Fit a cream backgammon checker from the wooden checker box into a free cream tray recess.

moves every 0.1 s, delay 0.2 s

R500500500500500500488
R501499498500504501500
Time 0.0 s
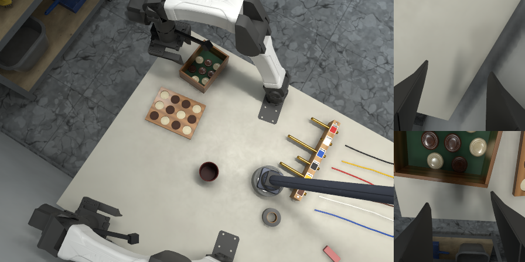C578 R491723363502600499465499406075 L441725224502600500466501406075

R502499496500509502487
R505499492500518502500
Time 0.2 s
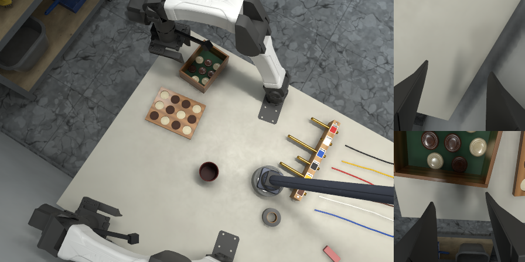C578 R491723363502600499465499406063 L441725224502600500466501406075

R506498490500526502488
R506497490500532503500
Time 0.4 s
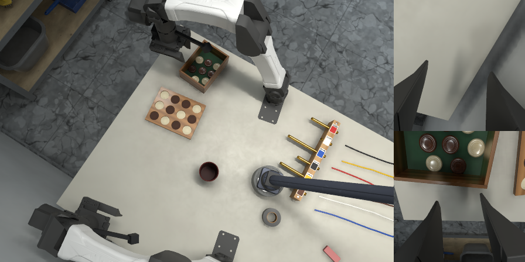C578 R492724362502600498459499409050 L441725224502600500466501406075

R505497491500533503500
R505498492500534503500
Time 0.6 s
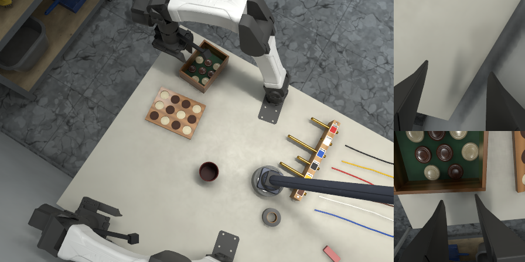C578 R493724360501600498443499418038 L441725224502600500466501406075

R504499492500534502500
R504500492499534502500
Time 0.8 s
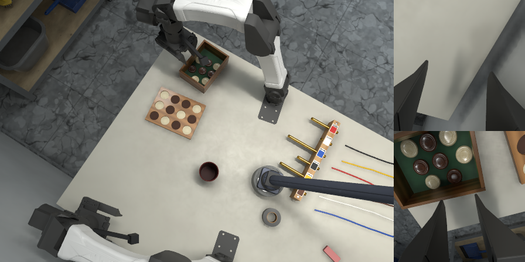C578 R494724358500600498427499432038 L441725224502600500466501406075

R503500492499534503500
R504500493500534503500
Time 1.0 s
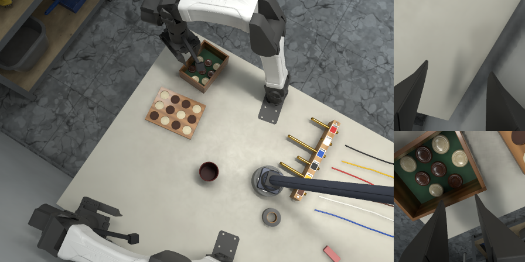C578 R495724357499600499414499449038 L441725224502600500466501406075

R504501493500534503500
R504502492500534502500
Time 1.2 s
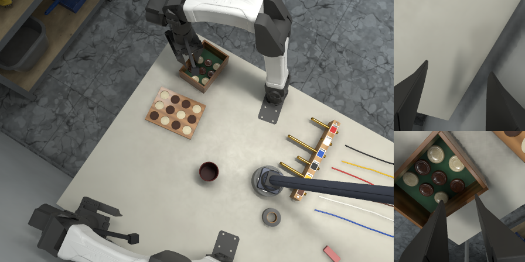C578 R496724355498600499405498468038 L441725224502600500466501406075

R503503491500533502500
R503505492500533502500
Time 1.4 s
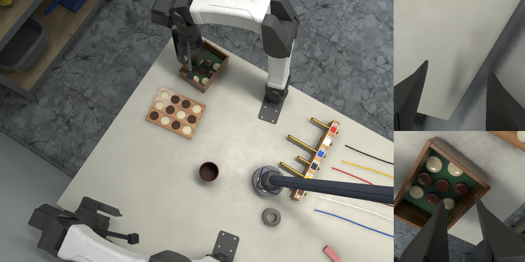C578 R497725353497600499401497490038 L441725224502600500466501406075

R503507493500533503500
R503508493500531502500
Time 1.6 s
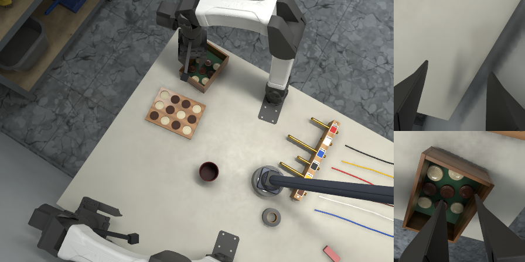C578 R497725352497600499400497506038 L441725224502600500466501406075

R502509495500529502500
R500508497501523502500
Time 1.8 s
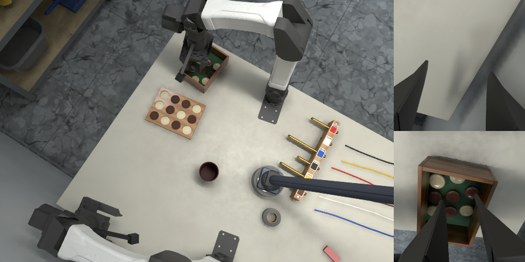C578 R498727351495600500405496532038 L441725224502600500466501406075

R500507498501517502500
R500504499501510501500
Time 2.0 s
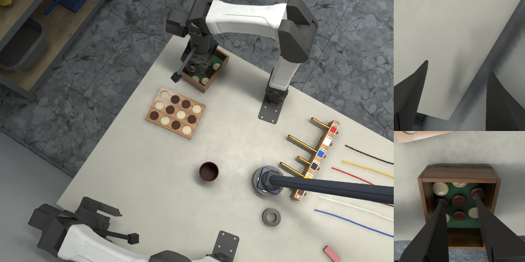C578 R498728350495600500411496545038 L441725224502600500466501406075

hold
R500500500
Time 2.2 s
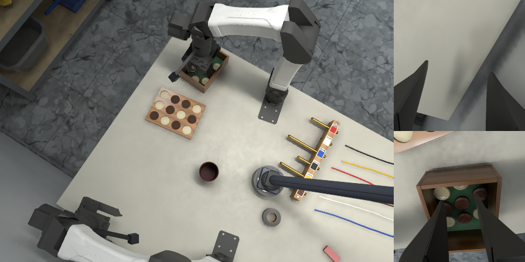C578 R498730349494600501418495557038 L441725224502600500466501406075

hold
hold
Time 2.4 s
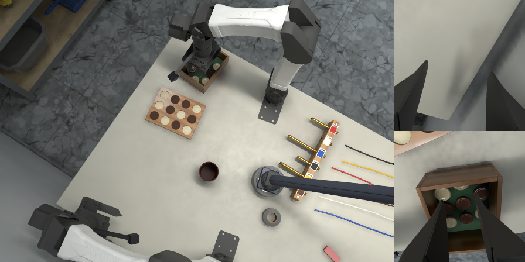C578 R498730350495600501419495559038 L441725224502600500466501406075

R500506501
R500515503500500499500
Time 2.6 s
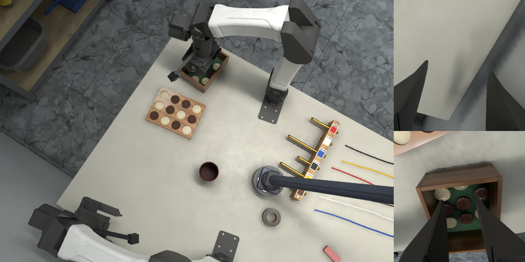C578 R498730350495600501419495559038 L441725224502600500466501406075

R501523504
R500528503
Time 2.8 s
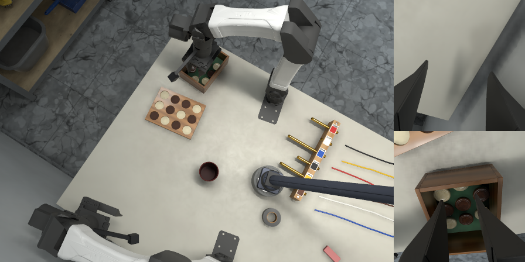C578 R498731350494600501419495559038 L441725224502600500466501406075

R502529502499500499500
R502526502
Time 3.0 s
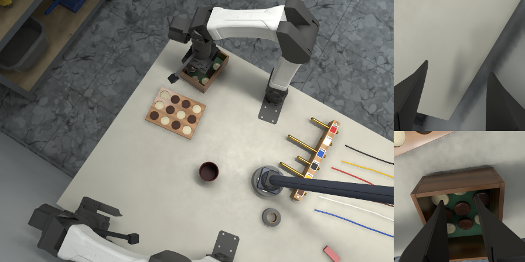C578 R498735350494600501419495559038 L441725224502600500466501406075

R502520501
R502515500
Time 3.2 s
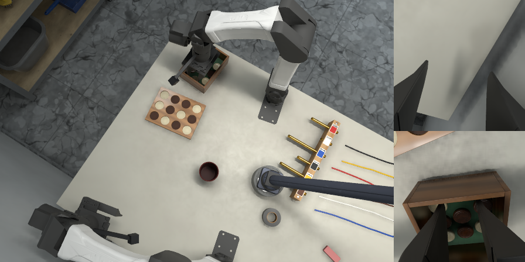C578 R498740351495600501419495559038 L441725224502600500466501406075

R502510500
hold
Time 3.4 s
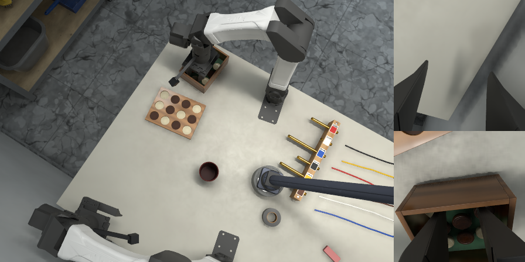C578 R498743351495600501419495559038 L441725224502600500466501406075

hold
hold
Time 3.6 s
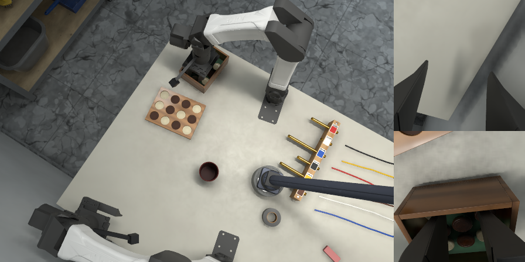C578 R498744351495600501419495559038 L441725224502600500466501406075

R502506501
R503507501
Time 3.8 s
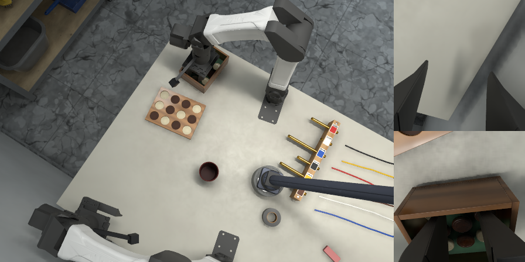C578 R498744351495600501419495559038 L441725224502600500466501406075

R503508501
R503508500
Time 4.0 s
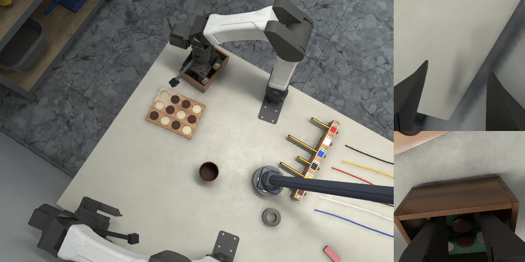C578 R498745351495600501419495559038 L441725224502600500466501406075

R502507500
hold
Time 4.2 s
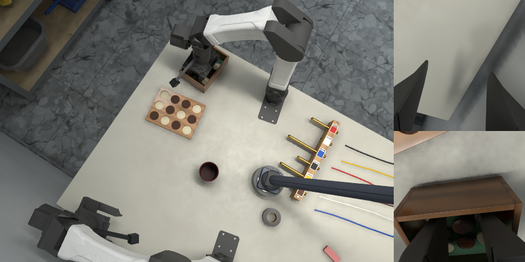C578 R498745351495600501419496559038 L441725224502600500466501406075

hold
R502504500500500499489
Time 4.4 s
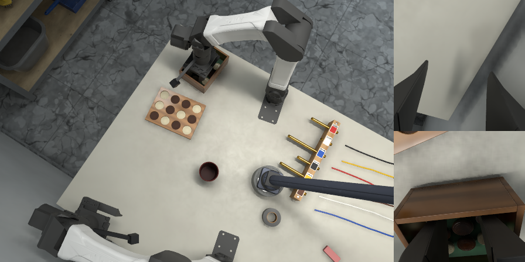C578 R498746351495600501419496559038 L441725224502600500466501406075

hold
hold
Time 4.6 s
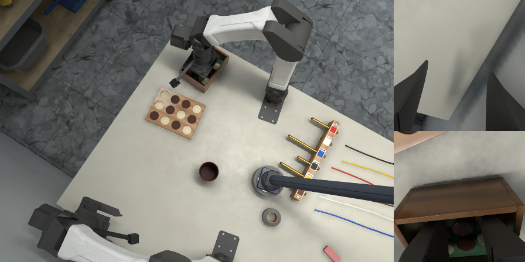C578 R498746351495600501419496559038 L441725224502600500466501406075

hold
R501503501
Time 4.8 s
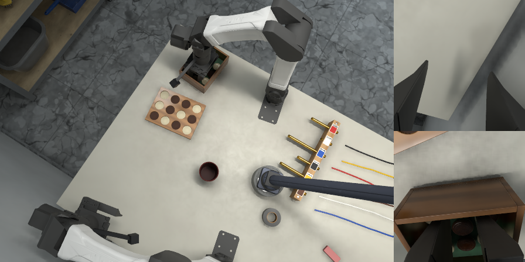C578 R498746351495600501419495559029 L441725224502600500466501406075

R501502501499500500497
R500501501
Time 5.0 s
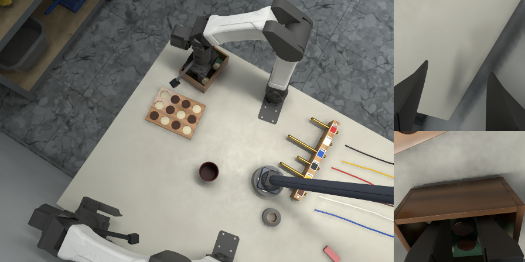C578 R498746351495600501419496559029 L441725224502600500466501406075

R500500501
R500500500500500500500
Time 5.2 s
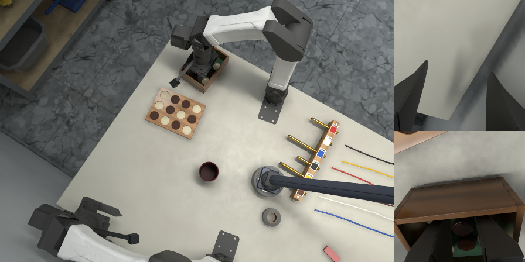C578 R498746351495600500419496559029 L441725224502600500466501406075

hold
hold
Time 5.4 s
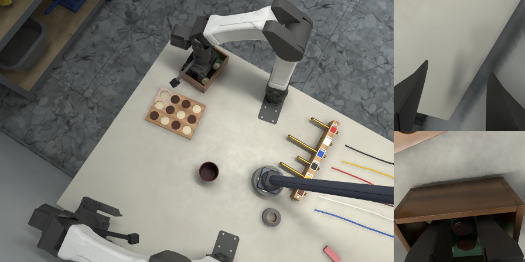C578 R498746351495600500419496559029 L441725224502600500466501406075

R499496504
R499490506501500501500
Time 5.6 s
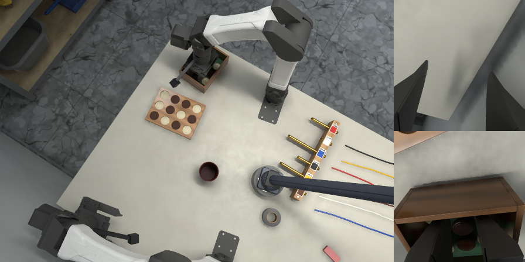C578 R498746351495600500419496559029 L441725224502600500466501406075

R499478507
R499467508502500502500
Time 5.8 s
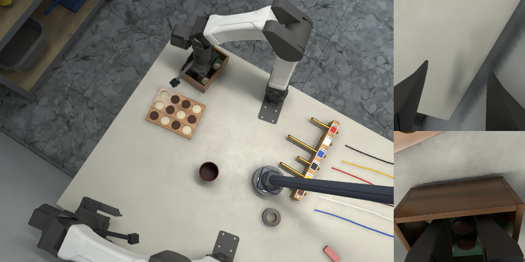C578 R499745351495600500419496559029 L441725224502600500466501406075

R498460506
R498461504
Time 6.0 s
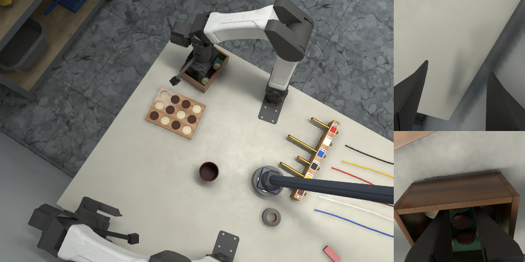C578 R499742352496600500419496559029 L441725224502600500466501406075

R500470503
R501480502
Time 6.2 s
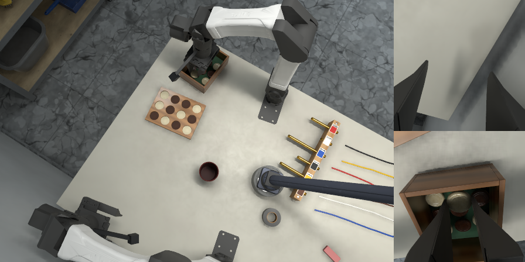C578 R499737353495600501419495559029 L441725224502600500466501406075

R501488502
hold
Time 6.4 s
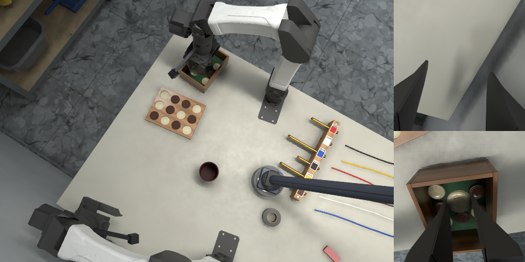C578 R498731353494600501419495559029 L441725224502600500466501406075

hold
hold
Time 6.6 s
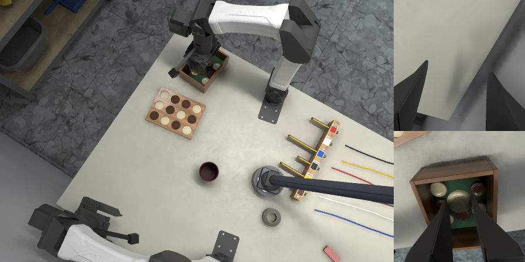C578 R499730353495600501419495559029 L441725224502600500466501406075

R499494494501493501500
R499493486502486501500
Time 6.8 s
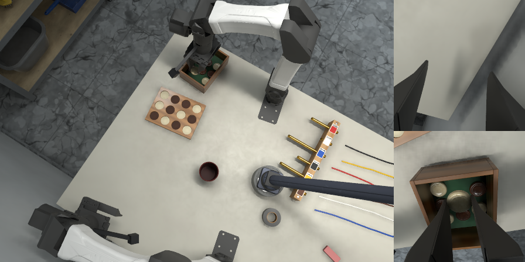C578 R499730353495600501419495559029 L441725224502600500466501406075

R499496479502477500500
R499499474501470500500
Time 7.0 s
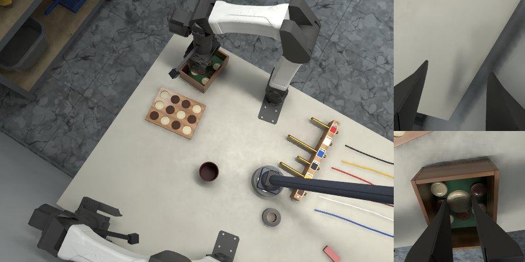C578 R499730351495600501417495555029 L441725224502600500466501406075

R499500474501466499500
R500501475501465499500
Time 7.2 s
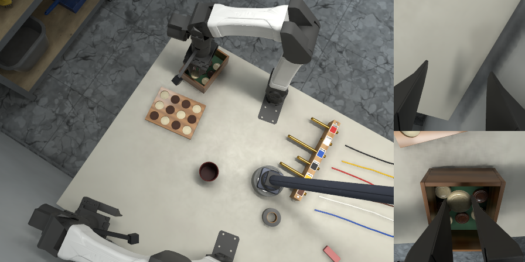C578 R499729347495600501409495542029 L441725224502600500466501406075

R500501476501465499500
R500500477501465499500
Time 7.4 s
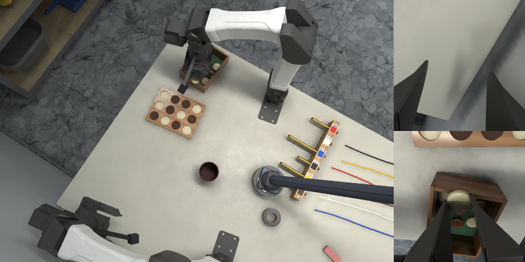C578 R499730342495600500402495521029 L441725224502600500466501406075

R498500478501465500500
R497501477501464501500
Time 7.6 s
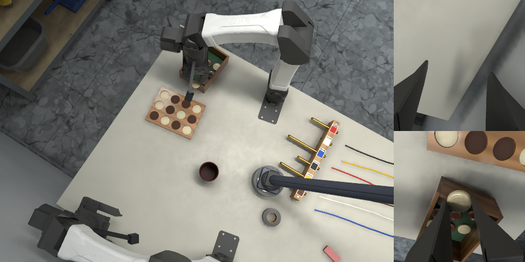C578 R499730339495600500400495504029 L441725224502600500466501406075

R498504477501464501500
R497507476501465502500
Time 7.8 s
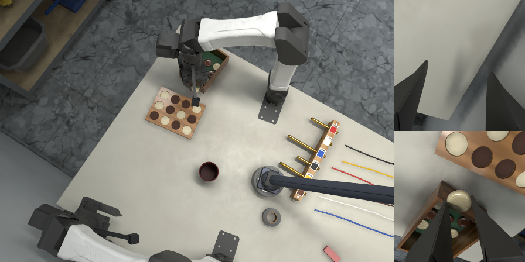C578 R499730334495600500403495477029 L441725224502600500466501406075

R500513477501468501500
R503519478501472499500
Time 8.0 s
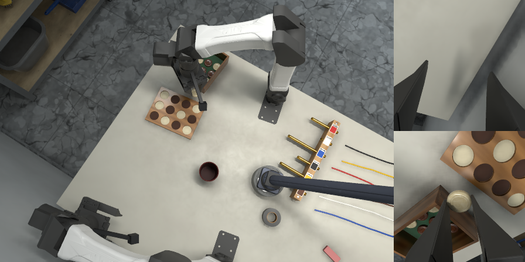C578 R499731330495600499411495455029 L441725224502600500466501406075

R505526484500482498500
R505529490500492498500
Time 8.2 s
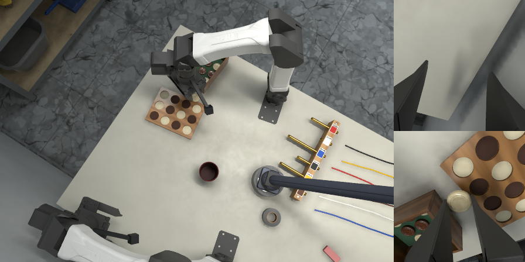C578 R499732326494600499419495442029 L441725224502600500466501406075

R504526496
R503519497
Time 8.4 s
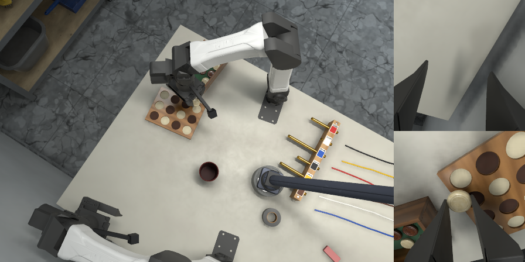C578 R500737323495600499427495431029 L441725224502600500466501406075

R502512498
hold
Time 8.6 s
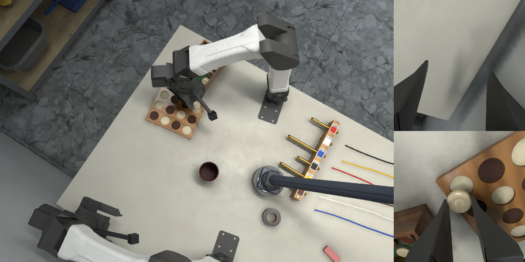C578 R500741323495600499428495431029 L441725224502600500466501406075

hold
hold
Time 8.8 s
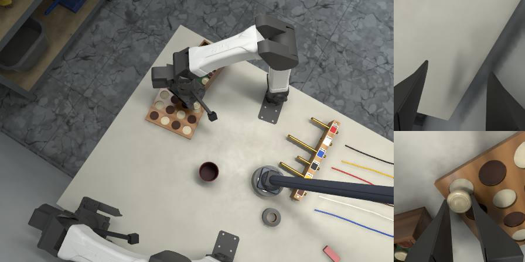C578 R500742322495600499428495431029 L441725224502600500466501406075

R504507495500498499500
R505509492500497499500
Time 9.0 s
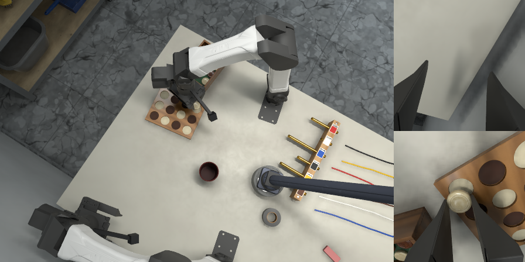C578 R500743322495600499428495431029 L441725224502600500466501406075

R505509492500497499500
R502508496500498499500
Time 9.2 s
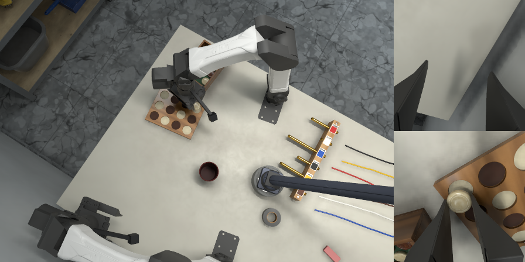C578 R500743322495600498429495430029 L441725224502600500466501406075

R501508498
R502508499
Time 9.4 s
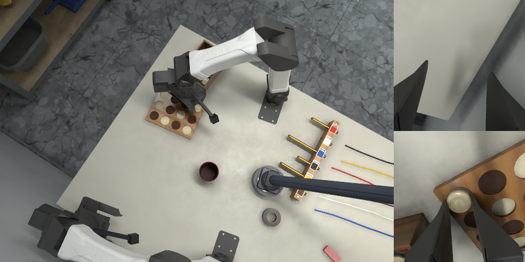C578 R501744320495600498430495429029 L441725224502600500466501406075

R503508499
hold
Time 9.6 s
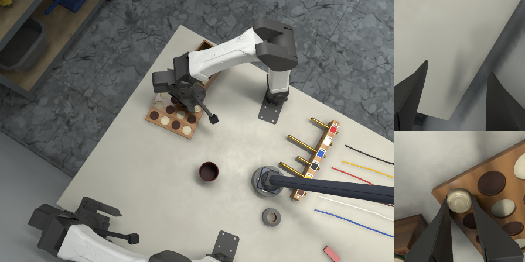C578 R501745320495600498430495429029 L441725224502600500466501406075

R502507499
hold
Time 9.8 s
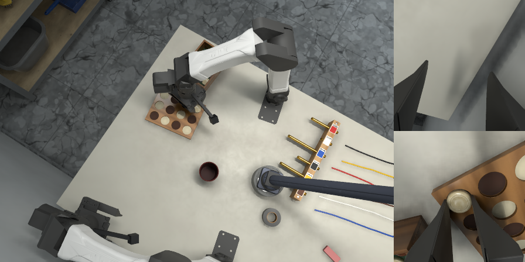C578 R501745320495600498430495429029 L441725224502600500466501406075

hold
R501502499500499500511
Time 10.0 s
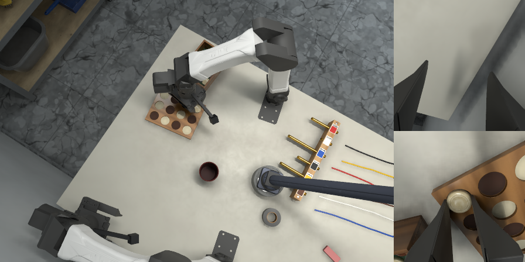C578 R501745320495600498430495429029 L441725224502600500466501406075

R500499500
R500498500
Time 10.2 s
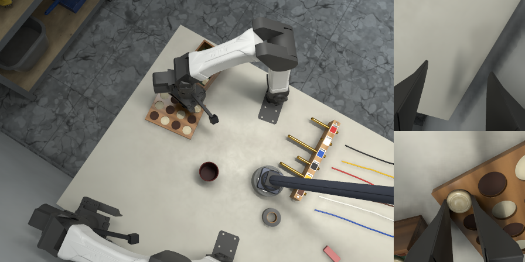C578 R501745320495600498430495429029 L441725224502600500466501406075

R499497499500499501500
R497491499
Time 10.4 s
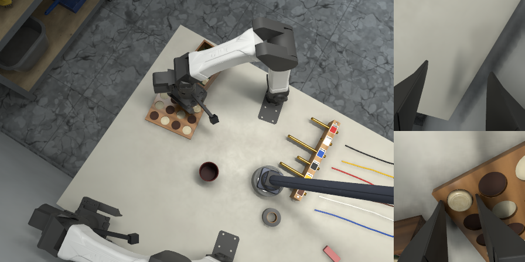C578 R501745321495600498430495429040 L441725224502600500466501406075

R496483499501500502512
R498470497
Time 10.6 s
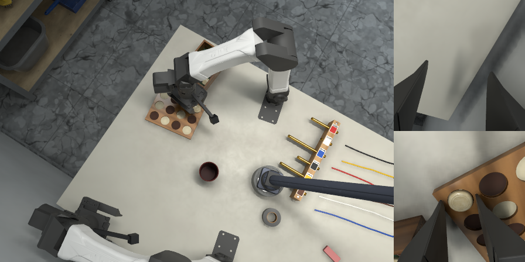C578 R501745321495600498430496429040 L441725224502600500466501406075

R501459495500500503511
R506454491
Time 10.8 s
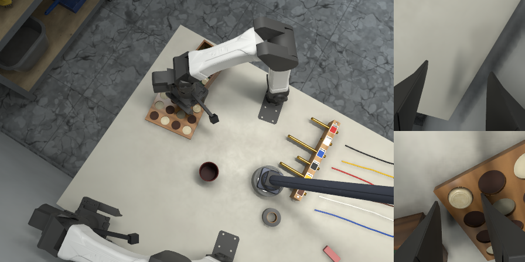C578 R501744321496600499430496429052 L441725224502600500466501406075

R510455488500500502512
R510464489
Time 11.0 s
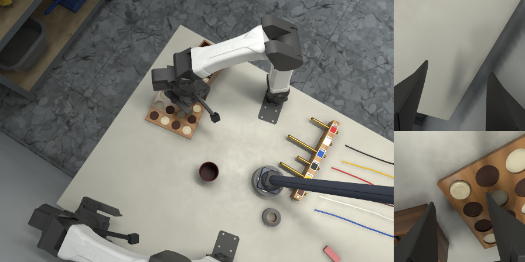C578 R501737320495600499430496429063 L441725224502600500466501406075

R507475493
R504485496
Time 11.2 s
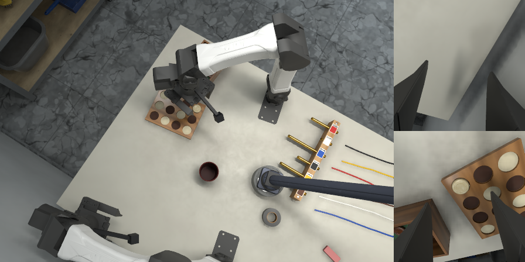C578 R504728317494600499430495429075 L441725224502600500466501406075

hold
hold
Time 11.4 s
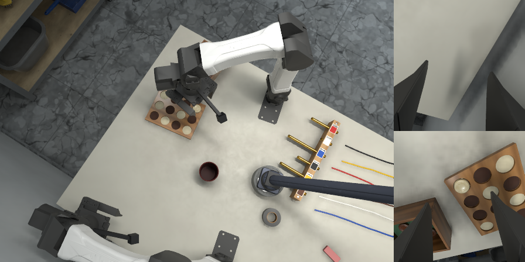C578 R505725316495600499430496429075 L441725224502600500466501406075

hold
hold
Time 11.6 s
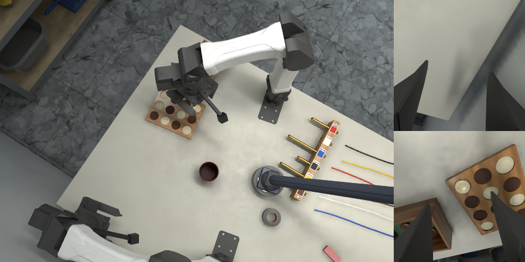C578 R505724316495600499430496429075 L441725224502600500466501406075

hold
hold
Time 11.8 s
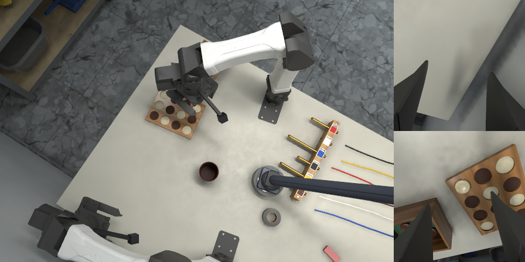C578 R505724316495600499430496429075 L441725224502600500466501406075

hold
hold
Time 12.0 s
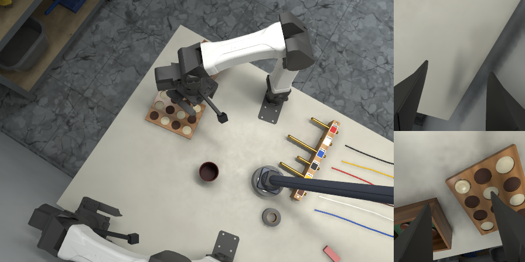C578 R505724316495600499430496429075 L441725224502600500466501406075

hold
hold
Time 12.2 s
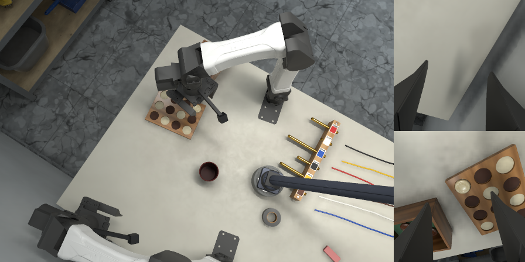C578 R505724316495600499430496429075 L441725224502600500466501406075

hold
hold
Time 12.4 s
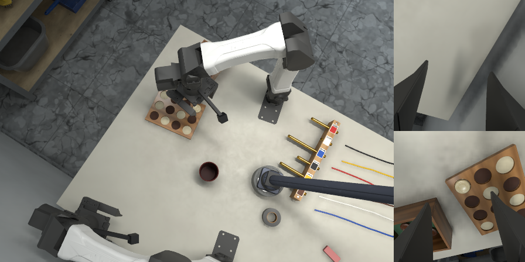C578 R505724316495600499430496429075 L441725224502600500466501406075

hold
hold
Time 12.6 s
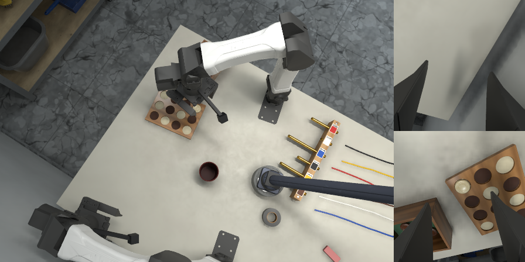C578 R505724316495600499430496429075 L441725224502600500466501406075

hold
hold
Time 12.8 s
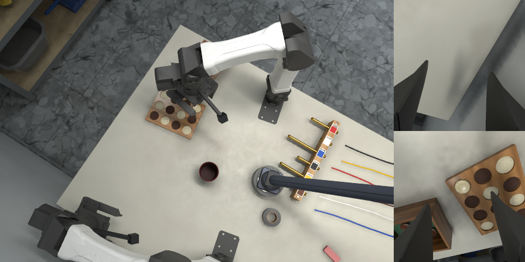C578 R505724316495600499430496429075 L441725224502600500466501406075

done
